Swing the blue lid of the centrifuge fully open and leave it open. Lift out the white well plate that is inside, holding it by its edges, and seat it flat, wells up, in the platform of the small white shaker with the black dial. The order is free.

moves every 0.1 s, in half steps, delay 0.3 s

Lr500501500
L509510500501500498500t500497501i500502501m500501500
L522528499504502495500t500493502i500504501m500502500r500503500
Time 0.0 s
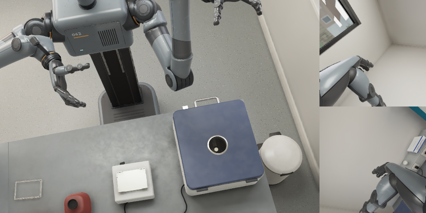C567 R427749375595486474479530407096t517487622i529606624m506607625r482607621e308784411 L543714413513492401409538485096t517513622i529394624m506393625r482393621e503805411

L538550500507502490500t500498500i500501500m500501500r500503500
L551570504511504485500t500488503i499507502m500507500r500505500
L557584507512504484500t500499500i500502500m500503500r500502500
L554590512512504484500m500501500
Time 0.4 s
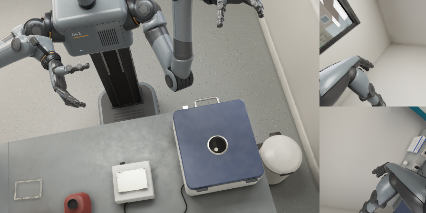C567 R427749375595486474479530407096t517487622i529606624m506607625r482607621e308784411 L546719413512493401410541486096t517508623i529397624m506394625r482395621e503807411

L547592518512504484500t500501499i500501499m500503500r500503500
L538594522512504484500t500497501i500502501m500502500r501506500
L531596523514504484500t500486503i499508502m500506500e482542520
L523596526515504483500t500499500i500504500e466498482
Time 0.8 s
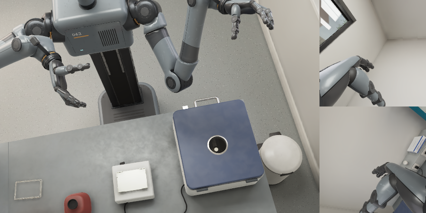C567 R427749375595486474479530407096t517487622i529606624m506607625r482607621e308784411 L558737415508501400415553494091t517506624i528400625m506398625r482398621e502821417

L514598526515504483500t500499498i500501499m500505500r500504500e463452452
L506598525515504483500t500504498i500499499m500504500e474448457
L500600524515504483500t500500499i500503500m500505500r500505500e488480483
L499600526515504483500t500497500m500505500e496516509
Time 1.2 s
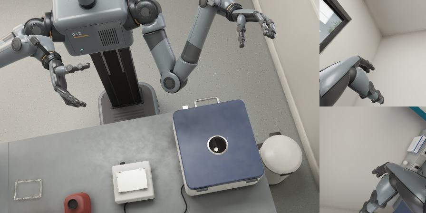C567 R427748375595486474479530407096t517487622i529606624m506607625r482607621e308784411 L564759420506510401423564502077t517499625i528406626m506404625r483404621e497828419

L499600526514506484500i500504500m500505500r500505500e497536521
L497602525514506484500t500496500i500503500m500504500e494542526
L492602521515504483500t500497500i500503500m500505500r500505500e488544525
L490600517515504483500t500497500i500503500e478560538
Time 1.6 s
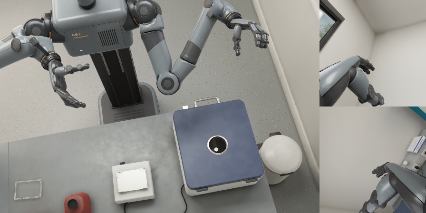C567 R427749375595486474479530407096t517487622i529606624m506607625r482607621e308785411 L564781425505519402433574511073t517499624i528408625m506410625r483409621e493824415

L486600516515504483500t500497500i500503500m500504500r500504500e469568547
L482602516514504484500t500496500i500504500m500504500r500504500e459568556
L479602517512504484500m500505500r500505500e453560553
L475600515512504484500t500496500i500504500e468528527
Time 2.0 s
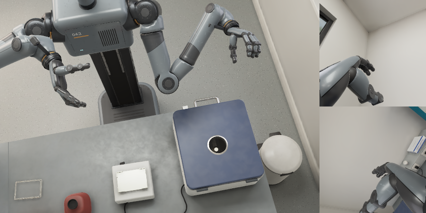C567 R427749375595486474479530407096t517487622i529606624m506607625r482607621e308785411 L562804430505529404444580522065t517495624i527412625m506415625r484415621e490834421

L472598513514504484500i500504500m500504500r500504500e484500497
L467598509514506484500t500496500i500504500m500503500r500503500e478506505
L465596508514506484500t500496500i500504500m500504500r500504500e463524527
L463596514514504484500t500496500i500505500m500504500r500504500e454530536
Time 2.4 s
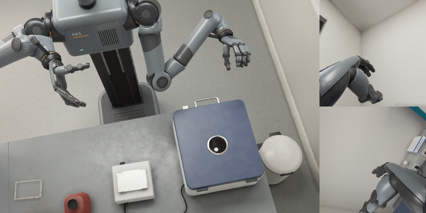C567 R427748375595486474479530407096t517487622i529606624m506607625r482607621e308785411 L556829434507538408457585532055t517490624i527417625m506420625r484420621e480845430

L460594514514504484500t500496500i500505500m500504500r500504500e452526537
L456594513513504486500t500496500i499506500m500503500r500503500e452522537
L460586510510504487500t500496500i500505500m500502500r500502500e459516532
L478550505506502492500t500495500
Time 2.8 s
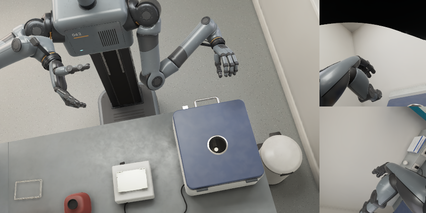C567 R427749375595486474479530407096t517487622i529606624m506607625r482607621e308785411 L549848436508545411468586541047t517486624i526422625m506425625r485424621e473849434

Lt500498500i500502500r500501500
L500502500t500493499i500504499m500502500
Lt499498500i500500499m500501500
Li500499500
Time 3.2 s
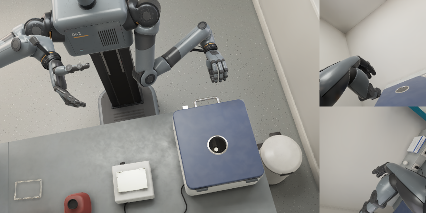C567 R427748375595486474479530407096t517487622i529606624m506607625r482607621e308784411 L543863437510549414476585546037t517481624i526428625m506427625r485427621e465852440

L500498500m500499500
hold
L505496503
L513492506503498499500e503508512
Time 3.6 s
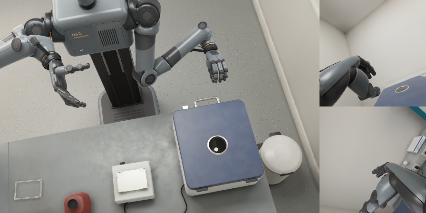C567 R427749375595486474479530407096t517487622i529606624m506607625r482607621e308785411 L543863438510550414475585546035t517479624i526428625m506428625r485427621e465853440

L521488512504498497500e503512521
L527482517504496497500e507514528
L534476518504494495500e509518533
L535470519505494494500e510520540
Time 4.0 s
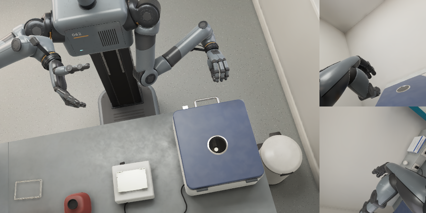C567 R427749375595486474479530407096t517487622i529606624m506607625r482607621e308784411 L546861439511551415476585547035t516479624i526428625m506428625r485427621e466854443

L538464518505496494500e512522550
L541460517506496496500e512522559
L540456514506496496500e512520565
L536454508504496495500e508518572
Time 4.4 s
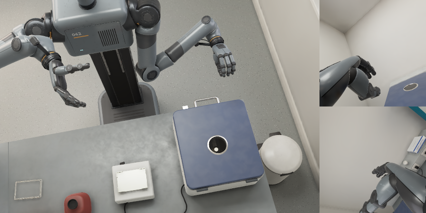C567 R427748375595486474479530407096t517487622i529606624m506607625r482607621e308784411 L554855443516554417477584550035t516479624i526428625m506428625r485427621e468858452

L531456499504496495500e507518579
L528458491505498498500e506514587
L523464484506498501500e505506593
L518472475505498504500e502500596
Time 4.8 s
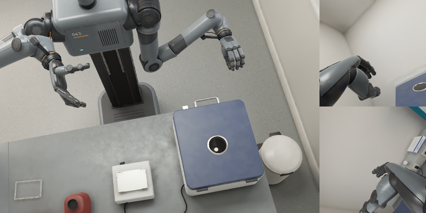C567 R427749375595486474479530407096t517487622i529606624m506607625r482607621e308785411 L562845444519557420478582553035t516479624i526428625m506428625r485427621e471863468

L510484469504498506500e499494601
L501498465502500510500e496486604
L489514462502500514500e491476604
L479528464503498517500e487468602
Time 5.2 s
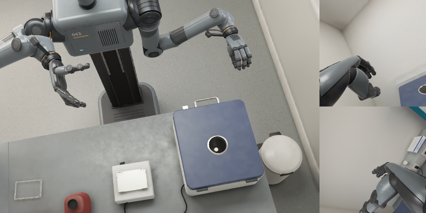C567 R427749375595486474479530407096t517487622i529606624m506607625r482607621e308784411 L565840440518561423476579557035t516479624i526428625m506428625r485427621e472863484

L475544468502494519500e484462601
L481558474501486516500e484458592
L495564482502478510500e486458573
L506562492503472499500e487464556
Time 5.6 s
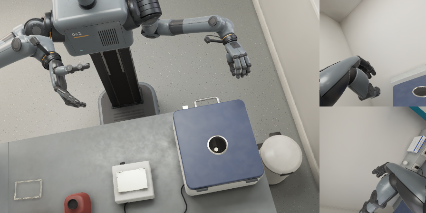C567 R427749375595486474479530407096t517487622i529606624m506607625r482607621e308785411 L561846431510565425465573558035t516479624i526428625m506427625r485427621e470856512

L510556498502470490500e489468543
L503546504500472487500e489472537
L496538509499476484500e489472532
L490532513499480484500e491474529
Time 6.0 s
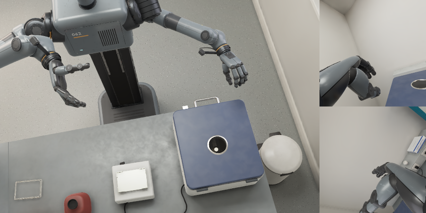C567 R427749375595486474479530407096t517487622i529606624m506607625r482607621e308784411 L562858428521566428453571552035t516479624i526428625m506428625r485427621e468850523

L486528516498482486500e494474528
L484524519497486488500e494474526
L484520521496490489500e495476524
L482516520495494491500e499478522
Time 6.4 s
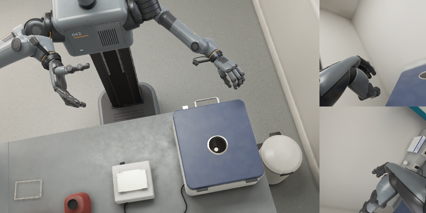C567 R427749375595486474479530407096t517487622i529606624m506607625r482607621e308785411 L561867431542562433453578542035t516479624i526428625m506427625r485427621e465842533

L480512519495498491500e500480520
L482508516494500493500e501482516
L482504509494502495500e503486512
L486504507495504496500e503490508
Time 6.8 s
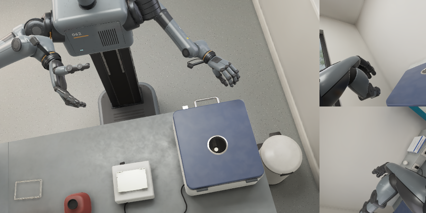C567 R427749375595486474479530407096t517487622i529606624m506607625r482607621e308785411 L557871436550556434457582537035t516479624i526428625m506427625r485427621e465837538

L491502505
L495500502
hold
hold
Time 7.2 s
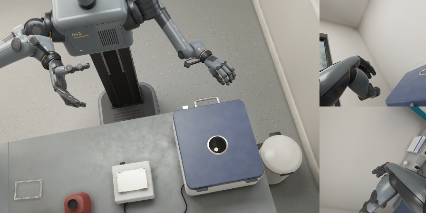C567 R427748375595486474479530407096t517487622i529606624m506607625r482607621e308784411 L554871437551552431460585535035t516479624i526428625m506428625r485427621e465835539

L490506502500508500500t500499500
L479514503501516498500
L469522505504522497500
L462528506506526496500
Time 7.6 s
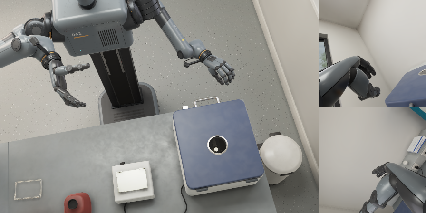C567 R427749375595486474479530407096t517487622i529606624m506607625r482607621e308785411 L554871437550552431460585535035t516479624i526428625m506427625r485427621e464834540

L455530507506530496500
L453532507504532495500
L453532507504532495500
L456530504505530498500
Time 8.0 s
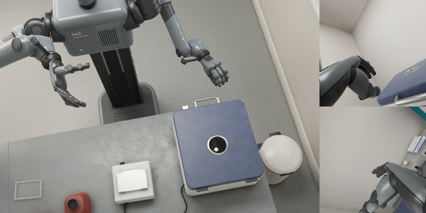C567 R427748375595486474479530407096t517487622i529606624m506607625r482607621e308785411 L546877438539554425469584544034t517478624i526428625m506427625r485427621e475826546

L461526504505526498500
L467520504504522497500
L476516504504518497500
L482512500503512499500
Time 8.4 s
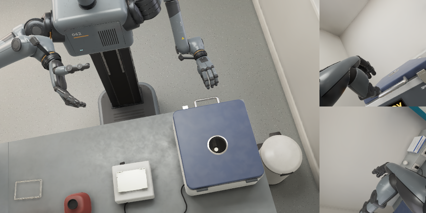C567 R427749375595486474479530407096t517487622i529606624m506607625r482607621e308785411 L535884440523556420482583553034t517478624i526428625m506428625r485427621e488819548

L491506500500506500500
hold
hold
L502514481i500501500m500501500r500501500
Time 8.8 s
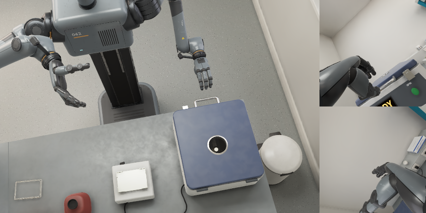C567 R427749375595486474479530407096t517487622i529606624m506607625r482607621e308784411 L529887440514557419490582556034t517478624i526428625m506428625r485427621e494817547

L504526464t500498500m500501500r500502500
L505532456t500499500i500501500m500502500
L507534457503500499500t500497500i500503500m500503500r500502500
L504530462t500496499m500501500r500502500
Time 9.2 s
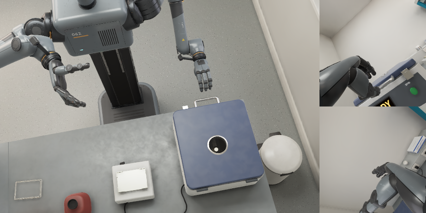C567 R427748375595486474479530407096t517487622i529606624m506607625r482607621e308784411 L530890437514557419490582556033t517478624i526428625m506428625r485428621e495821544

L504522469t501489498i500506499m500502499r501506500
L503514479t500496500i500505500m500505500r500504500
L501510487t500498500i500505500r500505500
L502508492t500499501i500504501m500504501r500505500
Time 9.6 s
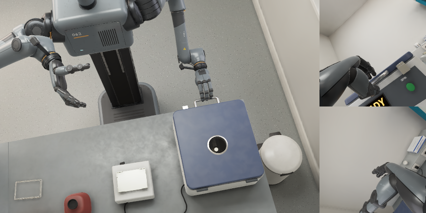C567 R427749375595486474479530407096t517487622i529606624m506607625r482607621e308784411 L531896429514557419491582557027t517474623i526431625m506430625r485431621e497827540

L503504495t500497500i500505500m500505500r500505500
L502502496i499506500m500505500r500505500
Lt500496500i499507500m500506500r500505500
Li499506500m500505500r500505500
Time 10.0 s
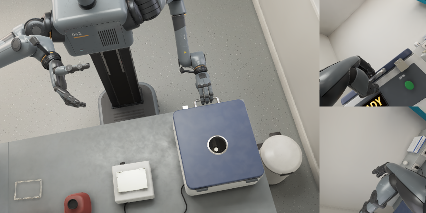C567 R427748375595486474479530407096t517487622i529606624m506607625r482607621e308784411 L531898426514557419491582557017t517470623i525437625m506435625r486437621e498831537

L500498500t500496500i499507499m500506499r500505500
L501484498t500496500m500506499r500505500
L501464498t500496500i500501500m500505500r500504500e500480515
L500436496t500498499i500501499m500499500r500504500e497466525
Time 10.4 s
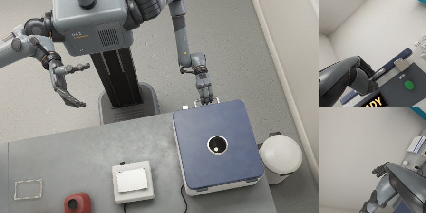C567 R427749375595486474479530407096t517487622i529606624m506607625r482607621e308784411 L531898426514558419491582557006t517466623i524445625m506442625r487443621e498831537

L502408492t502479493i499508497m500502499r500505500e493458530
L501388487t504457484i499516493m500506496e489454532
L500392482t505456480i499518491m500509495e487464527
L502394472t505465482i499517490r500506497e486474520
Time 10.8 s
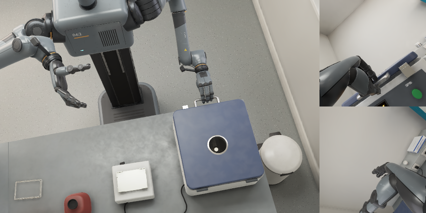C567 R428749375595486474479530407096t517487622i529606624m506607625r482607621e308784411 L532886424514558420490582557007t517472625i524450623m506446624r487450621e497825541

L504392469t505468484i498519489m500504498r501508496e487482514
L505392465e490492507
L505398460498498499500e493508497
L506402454
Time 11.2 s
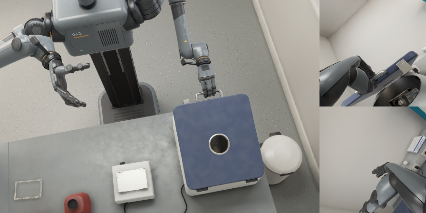C567 R427748375595486474479530407096t517487622i529606624m506607625r482607621e308785411 L533866420514558420490582557000t517461622i524451623m506452621r487451621e495820545

L508404451
L508408446
L509410442
L510412436499500502500
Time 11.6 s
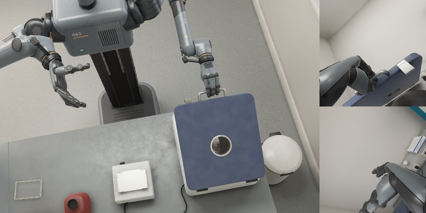C567 R427749375595486474479530407096t517487622i529606624m506607625r482607621e308784411 L535843409514558420490582557000t516461622i524452623m506452621r487452621e494824543

L510416432
L511422430t507470485i498519490
L511426425
L513430420
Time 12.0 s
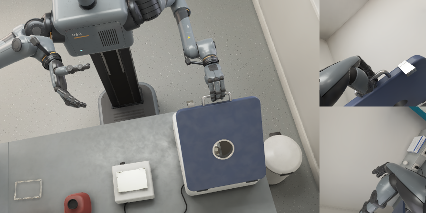C567 R427749375595486474479530407096t517487622i529606624m506607625r482607621e308784411 L537827397513558420490581557000t516461622i524452623m506452621r487453621e498834534

L512434417m500503498
L513440416i498519489
L513444411
L514450409
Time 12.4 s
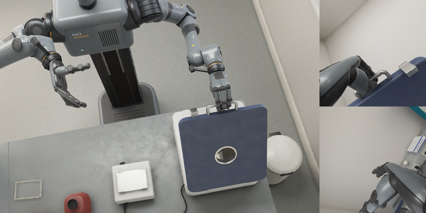C567 R427749375595486474479530407096t517487622i529606624m506607625r482607621e308784411 L540812379513558420490582557000t516461622i524452623m506452621r488454620e510845512

L515454407
L515460406r500502499
L514466403i498519489
L515472401
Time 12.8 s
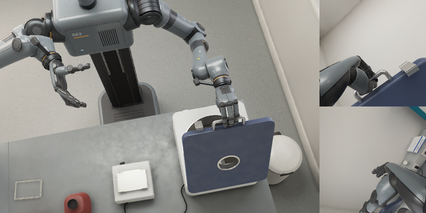C567 R427749375595486474479530407096t517487622i529606624m506607625r482607621e308784411 L543802359514558420490581557000t516461622i524453623m506453621r488456619e520845487

L514478403t508470486
L515484407
L513488416i498520489
L511492430t508470485
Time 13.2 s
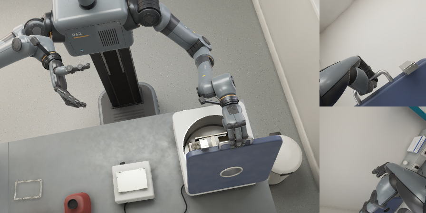C567 R427749375595486474479530407096t517487622i529606624m506607625r482607621e308784411 L547796337514558420490582557000t516460622i523453623m506453621r488456619e525840465

L508498444t506477490i499516492m500503499r500501500
L504500464t502492497i500506497m500501499
L501498478t500501500i500500499m500499500r500499500
Li500498500m500498500r500498500
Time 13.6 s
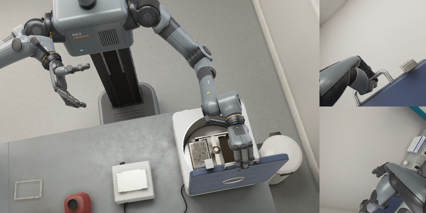C567 R427749375595486474479530407096t517487622i529606624m506607625r482607621e308784411 L551795318514558420490582557000t516460622i524453623m506452621r488456619e524832446

Lt500499499i500497500m500497500r500497500
Lt500498499i500497500m500497500r500497500
L501506494t501499499i500496500m500497500r500496500
L499504497t501500499i500495501m500496501r500495500
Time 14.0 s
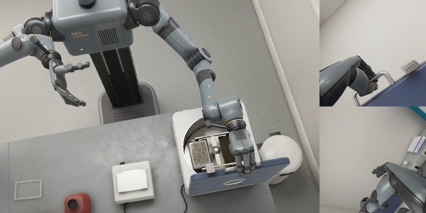C567 R427748376595486474479530407096t517487622i529606624m506607625r482607621e308784411 L551794317515557419490582556000t515466623i524452623m506451621r488455619e523831444

L497500507t501503500i501490501m500492502r499492500
L496498518t501504501i501491502m500492503r499491501
L496496522t501508501i501490501m500490502r499487502
L496496522t500504501r499490502
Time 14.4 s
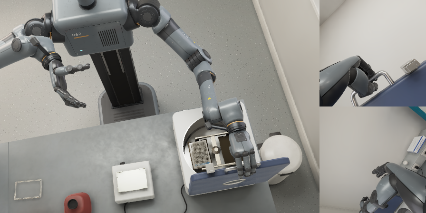C567 R427749375595486474479530407096t517487622i529606624m506607625r482607621e308784411 L551795315514557419490582556004t516467622i524447623m506447621r487450619e523831443

L497496521t500506500i501493500m500492501r499489501
L498494519t500501500i500497500m500496501r500495500
L496490522t500505500i501494500m500493500r499493500
L494488528499500502500t500502500i500497500m500497500r500497500
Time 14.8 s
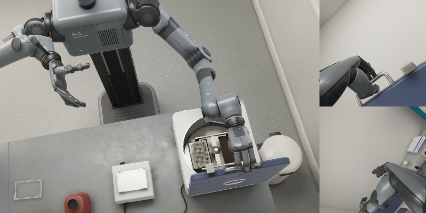C567 R427749375595486474479530407096t517487622i529606624m506607625r482607621e308785411 L550794321515557419490582557022t517474623i525435624m506435624r486435621e524833447

L483492541498498508500t500507500i501492500m500493500r499493500
L473500549496496514500t500502500i500497500m500498500r500498500
L465526547494492522500t500507500i501493500m500493500r499494500
L460552539495488531500t500502500i500498500m500498500r500498500
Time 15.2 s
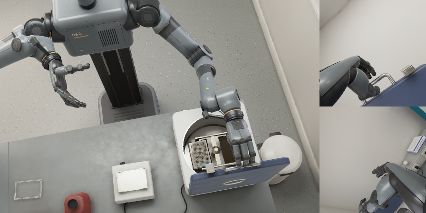C567 R427749375595486474479530407096t517487622i529606624m506607625r482607621e308785411 L549792326514557419489582556031t517477623i526430624m506430624r485429621e525834450

L461568531497486534500t500507500i501493500m500493500r499493500
L464576525500486533500t500502500i500498500m500498500r500498500
L470582521503484532500t500507500i501494500m500493500r499493500
L476584522507482532500t500502500i500499500m500498500r500498500
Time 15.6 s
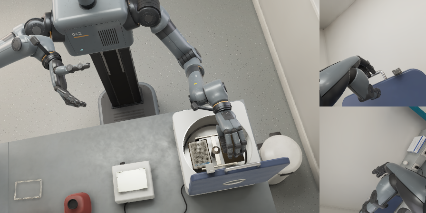C567 R427748375595486474479530407096t517487622i529606624m506607625r482607621e308785411 L541799336509556418470580551042t517482623i526424624m506424624r485424621e515846455

L482586520511480529500t500507500i501494500m500493500r499493500e443526522
L486584520514480526500t500502500i500498500m500499500r500499500e479516535
L492584521515478525500t500507500i501493500m500494500r499494500e498510537
L495584520516476523500t500502500i500498500m500499500r500499500e504506535
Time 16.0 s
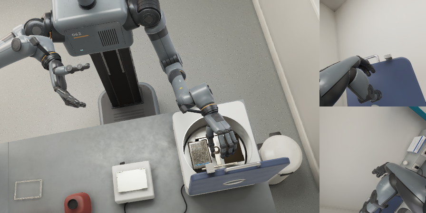C567 R427749375595486474479530407096t517487622i529606624m506607625r482607621e308784411 L535817341505560420444568548053t516488623i527419624m506418624r484418621e494857457

L497582521517476521500t500507500i501494500m500493500r499493500e495506524
L498578523517474521500t500502500i500499500m500498500r500498500e496504518
L497576525518474519500t500507500i501494500m500493500r499493500e507500519
L498572528518474517500t500502500i500498500m500498500r500498500e505500513
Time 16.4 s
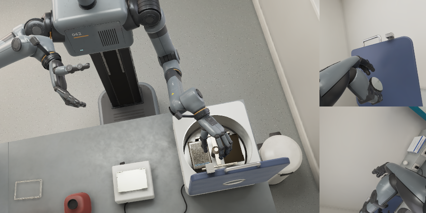C567 R427748375595486474479530407096t517487622i529606624m506607625r482607621e308785411 L534836346507570429425551542063t516493623i527413625m506414624r484414621e491860465

L498570528518472517500t501507500i501493500m500493500r499493500e505500509
L497570530518472517500t501502500i500498500m500498500r500498500e497502505
L496566531517472515500t500507500i501493500m500493500r499493500e490502502
L493564534517472515500t500502500i500497500m500498500r500498500e499502502
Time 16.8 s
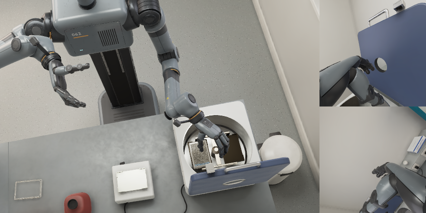C567 R427749375595486474479530407096t517487622i529606624m506607625r482607621e308784411 L533854353510581442410532529075t516499624i528408625m506407625r483407621e491860470

L490560535517472515500t500507499i501493500m500493500r499493500e494502499
L489558537517470515500t500503500i500498500m500497500r500497499e491502496
L487556538517470517500t500507499i501495499m500493500r499493499e494500495
L485554537517470515500t500502500i500499500m500498500r500498500e502498496
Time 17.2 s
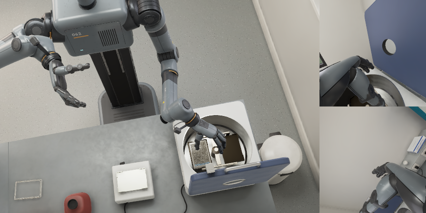C567 R427749375595486474479530407096t517487622i529606624m506607625r482607621e308784411 L532867360512588453403520513086t517504624i528402625m506402625r483402622e491861470

L480550537517472515500t500503499i500496499m500496500r500496500e501498494
L480548537516472514500t500501500i500499500m500499500r500499500e503500495
L479542535514474513500t500502499i500498499m500497499r500498500e498500495
L482534529513478510500m500498500e496500494
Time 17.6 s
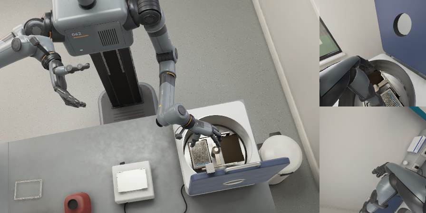C567 R427749375595486474479530407096t517487622i529606624m506607625r482607621e308784411 L529880369511594467401509492096t516510623i529396624m506396625r482396621e489861470

L484526521509484509500e494500493
L491518515506488505500r500499500
L494508508503494504500
hold
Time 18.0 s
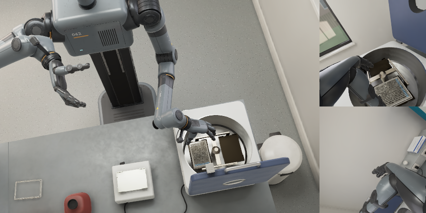C567 R427749375595486474479530407096t517487622i529606624m506607625r482607621e308784411 L525889376507597478403502475096t516512622i529395623m506393624r482394621e489861469

hold
hold
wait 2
Lm500510501r500505501
Lm500536492r502528499
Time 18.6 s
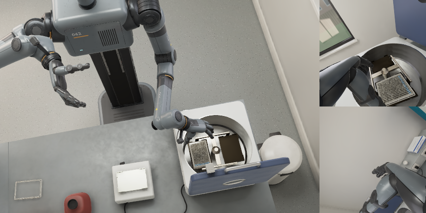C567 R427749375595486474479530407096t517487622i529606624m506607625r482607621e308784411 L523890378506598480404500471096t516513622i529394623m506393625r482393621e488861468

Lm500555470r505559478
Lm500548456r504558453
Lm500525465r502534450
hold
Lm500502493
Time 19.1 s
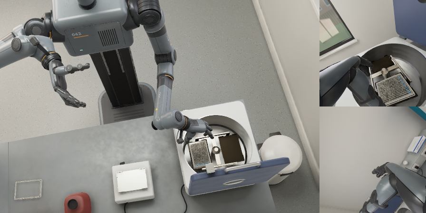C567 R427749375595486474479530407096t517487622i529606624m506607625r482607621e308784411 L523890378506598480404500471083t516513622i529394623m506431615r485427618e488861468

Lm500501494r500499496
Lm500500495
hold
hold
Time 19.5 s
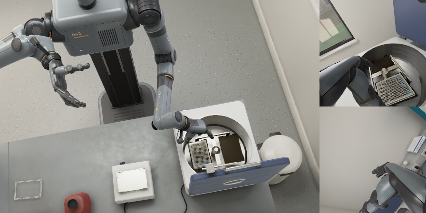C567 R427749375595486474479530407096t517487622i529606624m506607625r482607621e308784411 L523890378506598480404500471071t516513622i529394623m506456579r487460569e488861468

hold
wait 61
L501520498t501496502i500504502
L503542495500498500500
L503558495t500497501e511498501
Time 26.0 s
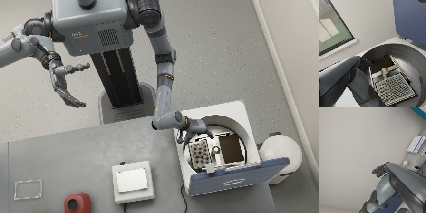C567 R427749375595486474479530407096t517487622i529606624m506607625r482607621e308784411 L523890378506598480404500471071t516513622i529394623m506456575r487459567e488861468

L502564492t500498501i500503501e513498501
L503558495
L502550496
L500546500
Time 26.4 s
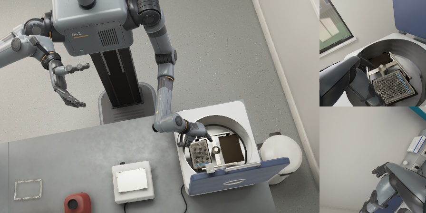C567 R427749375595486474479530407096t517487622i529606624m506607625r482607621e308784411 L524900376506598480405500470065t517509623i529398625m506456575r487459567e488861468

L499542502
L499534502
L500524500t500499500i500501499
L500514500t500497500i500503499
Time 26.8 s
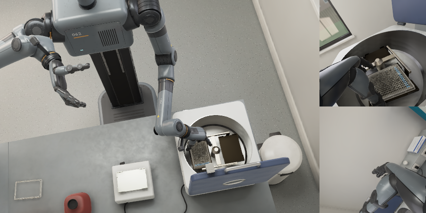C567 R427749375595486474479530407096t517487622i529606624m506607625r482607621e308784411 L524912376506598480405500470064t517508623i528400625m506456575r487459567e488861467

L500508500i500504499
Lt500497500i500505500
Li500505500
Lt500496500i500506500
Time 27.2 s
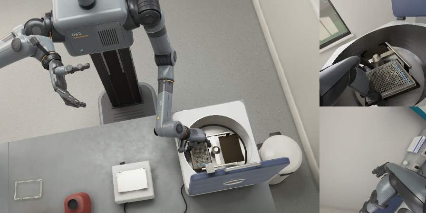C567 R427749375595486474479530407096t517487622i529606624m506607625r482607621e308785411 L524916376506598480405500470061t517507623i528403625m506456575r487459567e488861467

Lt500501500i500505501
Lt499493501i499511501m500500498r500500498
Lt500484503i499517501m500500497r500500497
Lt500481503i499518500m500500497r500500497
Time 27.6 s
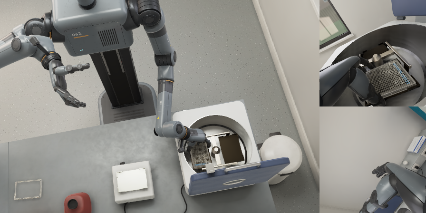C567 R427749375595486474479530407096t517487622i529606624m506607625r482607621e308785411 L524916375506598480405500470055t517504624i528408625m506456575r487459567e488861467

Lt501480502i498520499m500500497r500500497
L500498500m500500497r500500497
L500488500t502481502m500500497r500500497
L500474500m500500497r500500497
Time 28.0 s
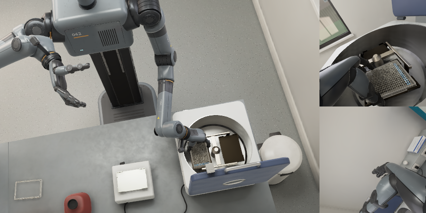C567 R427749375595486474479530407096t517487622i529606624m506607625r482607621e308785411 L524916376506598480405500470053t516503625i528410625m506456571r487459563e488861467

L500452500
L500430500t503481502m500500497r500499497e510498502
L501412498
L497406496500502500500
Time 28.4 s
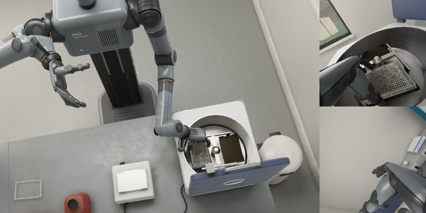C567 R427749375595486474479530407096t517487622i529606624m506607625r482607621e308785411 L524912376506598480405500470053t515503624i527410625m506456568r487459560e488861467

L483422490500514500500t503481502m500499498r500499499
L469446481500526500500
L462472478500532500500
L460490477500534500500
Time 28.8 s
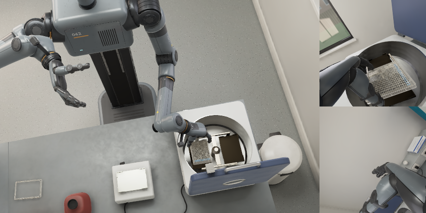C567 R427749375595486474479530407096t517487622i529606624m506607625r482607621e308785411 L523892375505598480403500475053t516503624i527410625m506456565r487458557e489861467

L460500477500534500500e514498509
L459500474500534500500
L460500472500536500500
L460498472498536499500
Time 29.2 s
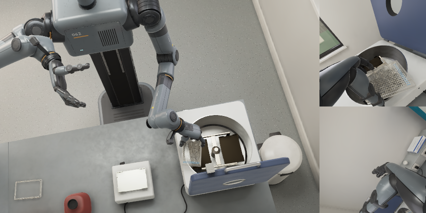C567 R427749375595486474479530407096t517487622i529606624m506607625r482607621e308785411 L514888370500598479400500500054t516503624i527410625m506455564r486457557e491860468

L457500473498534499500
L457500473499534502500
L458498472499534502500
L458500472500534500500
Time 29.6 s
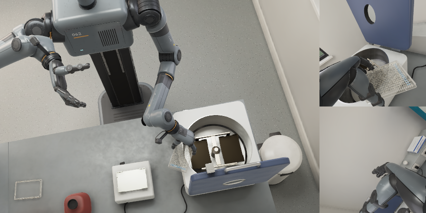C567 R427749375595486474479530407096t517487622i529606624m506607625r482607621e308785411 L506888364496598480403501523054t516503624i527410625m506455564r486457557e493860469

L458502472500536500500e516492490
L459504470500536500500e517492488
L457512469499534502500t504481502e511494485
L455518468499534502500
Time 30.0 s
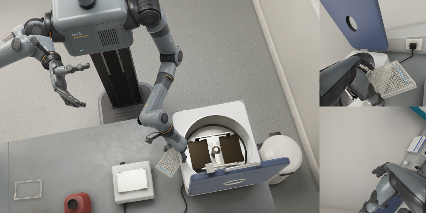C567 R427749375595486474479530407096t517487622i529606624m506607625r482607621e308785411 L496888358491598482412500548054t516503624i527410625m506455564r486457557e494859467

L455524468500534500500
L455530468500534500500
L455532468499534502500
L454532470499534502500
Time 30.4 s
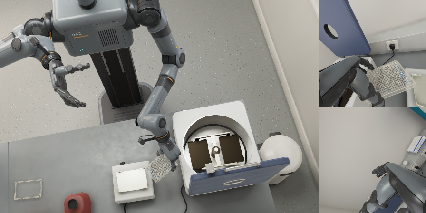C567 R427749375595486474479530407096t517487622i529606624m506607625r482607621e308784411 L485892350486598486431500572054t517503625i527410625m506455564r486457557e497857462

L455530468497534501500
L455530468497534501500
L460526472500530500500
L466522478500524500500
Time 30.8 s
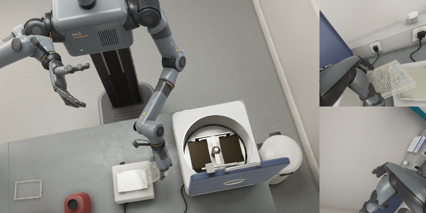C567 R427749375595486474479530407096t517487622i529606624m506607625r482607621e308784411 L475900343482598490452500588054t517503625i527410625m506455564r486457557e497856457

L474516481499518502500
L482512487499512502500t501481502
L490504493500506500500
L498500499500502500500
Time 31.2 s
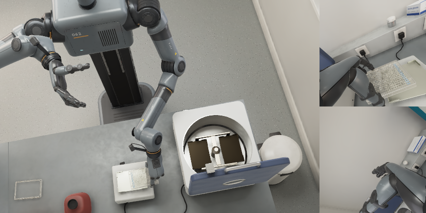C567 R427749375595486474479530407096t517487622i529606624m506607625r482607621e308784411 L467905338481598494470500595054t517503625i527410625m506455564r486457557e497854451

hold
hold
L481498502494500499500
L462496502490500498500e488508507
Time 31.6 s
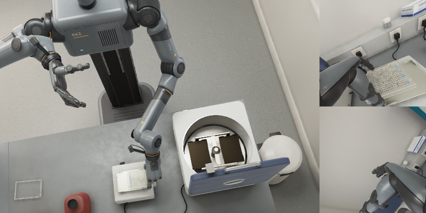C567 R427749375595486474479530407096t517487622i529606624m506607625r482607621e308784411 L466906337480598495473500596054t516503624i527410625m506455564r486457557e496853449

L457496502488500497500
L462498502489500495500
L470506503493500497500
L482508500495500497500
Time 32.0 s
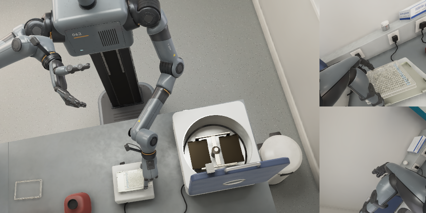C567 R427749375595486474479530407096t517487622i529606624m506607625r482607621e308785411 L460905337482598488473506596054t516503624i527410625m506455564r486457557e494855451

L491512500
L497512501
L496508500
L490504502
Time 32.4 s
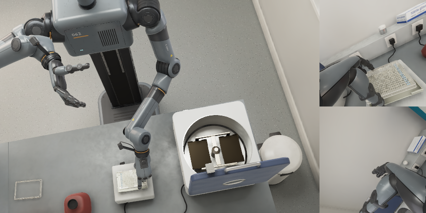C567 R427749375595486474479530407096t517487622i529606624m506607625r482607621e308785411 L455907337484597484473511596054t516503624i527410625m506455564r486457557e491856452

L492504503499500502500
L497508505
L502508505500500504500
L502506505499500506500t504482502i498521499
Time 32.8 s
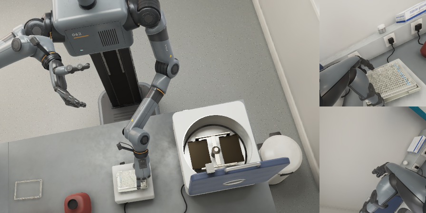C567 R427749375595486474479530407096t517487622i529606624m506607625r482607621e308785411 L454908337484597484473511596054t516503624i527410625m506455564r486457557e490857452

L504508502504500506500
L505508498511500505500
L504506495514500504500
L503506493513500501500
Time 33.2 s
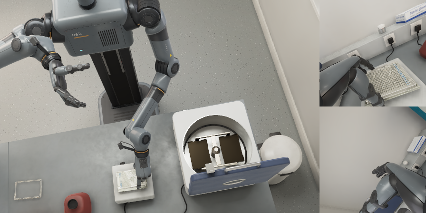C567 R427749375595486474479530407096t517487622i529606624m506607625r482607621e308785411 L454910338480597485472509596054t517503624i527410625m506455564r486457557e490857453

hold
hold
L500500500500500500500
Lt501481502i498520499
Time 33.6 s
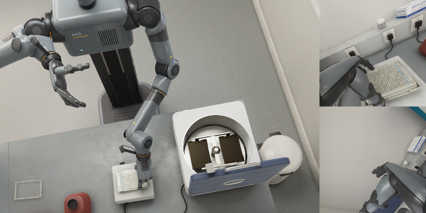C567 R427749375595486474479530407096t517487622i529606624m506607625r482607621e308785411 L454911337478597493473501596054t518504624i527411625m506455564r486457557e490855449

Lt501486502i499515500
Lt500495501i499505500
Lt500501500i500499500
Lt500501500i500499500
Lt500501500i500498500
Lt500501500i500498500
Lt501504499i501494500m500500502r500501501
Lt500505498i501492500m500501505r500501505
Lt500504499m500502507r500501505
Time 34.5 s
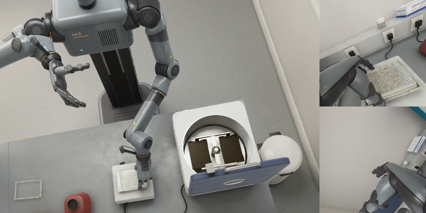C567 R427749375595486474479530407096t517487622i529606624m506607625r482607621e308785411 L454911337478597493473501596058t517506624i528408625m506455564r486457557e490855449

Lt499501500i500497500m500501507r500501505
Lt499499501m500500506r500501505
Lt500497501r500501504
Lr500500503
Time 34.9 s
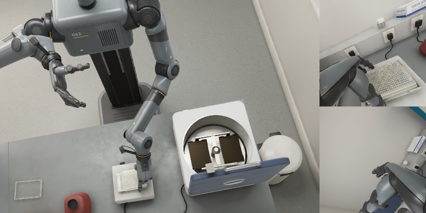C567 R427749375595486474479530407096t517487622i529606624m506607625r482607621e308785411 L455911337478597493472501596066t517511623i528400625m506456569r487459561e490855449

L500498500
L500494500r500500501
L500482500
L499468502t500501500
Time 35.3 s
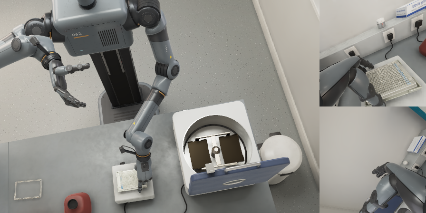C567 R427749375595486474479530407096t517487622i529606624m506607625r482607621e308785411 L455911337478597493472501596065t517509623i529399625m506456574r487460566e490855449

L499448506
L499432517t500502499i500498499e523496508
L494426537
L490428555t500502499i500497499
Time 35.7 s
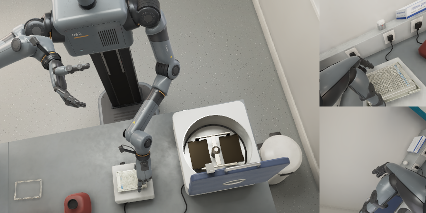C567 R427749375595486474479530407096t517487622i529606624m506607625r482607621e308785411 L454907337478597493473501596065t517509623i529399625m506456574r487460567e491855449

L489430561t500501500
L490436559
L489446552t500501500i500497499
L491456542
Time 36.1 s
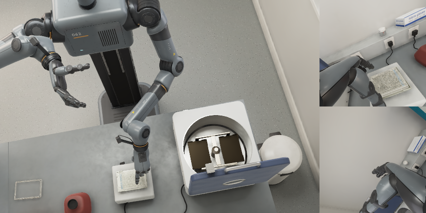C567 R427749375595486474479530407096t517487622i529606624m506607625r482607621e308785411 L453890347478597493472501596067t517511622i529399625m506456574r487460567e496856456

L495468531i500497499
L497478521t500501500
L498488510
hold
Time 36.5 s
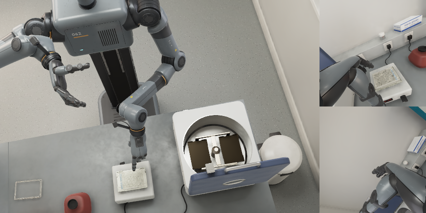C567 R427748375595486474479530407096t517487622i529606624m506607625r482607621e308785411 L451879357478597493472501596069t517512622i529397625m506456574r487460567e497857461

hold
L500500500
hold
hold
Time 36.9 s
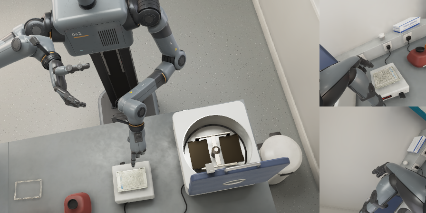C567 R427749375595486474479530407096t517487622i529606624m506607625r482607621e308784411 L451876360478597493473501596071t517513622i529395624m506456574r487460567e498857462

hold
hold
hold
hold
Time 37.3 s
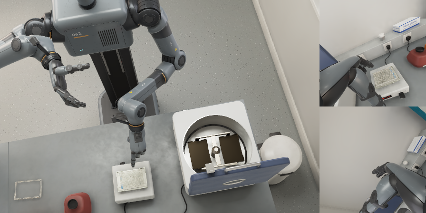C567 R427749375595486474479530407096t517487622i529606624m506607625r482607621e308784411 L451876360478597493473501596071t517513622i529395624m506456574r487460567e498857462

hold
hold
hold
hold
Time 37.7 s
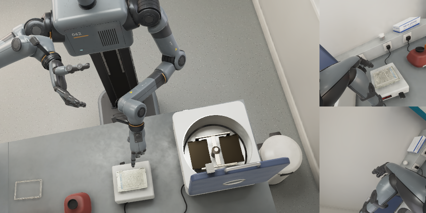C567 R427749375595486474479530407096t517487622i529606624m506607625r482607621e308784411 L451876360478597493473501596071t517513622i529395624m506456574r487460567e498857462

done
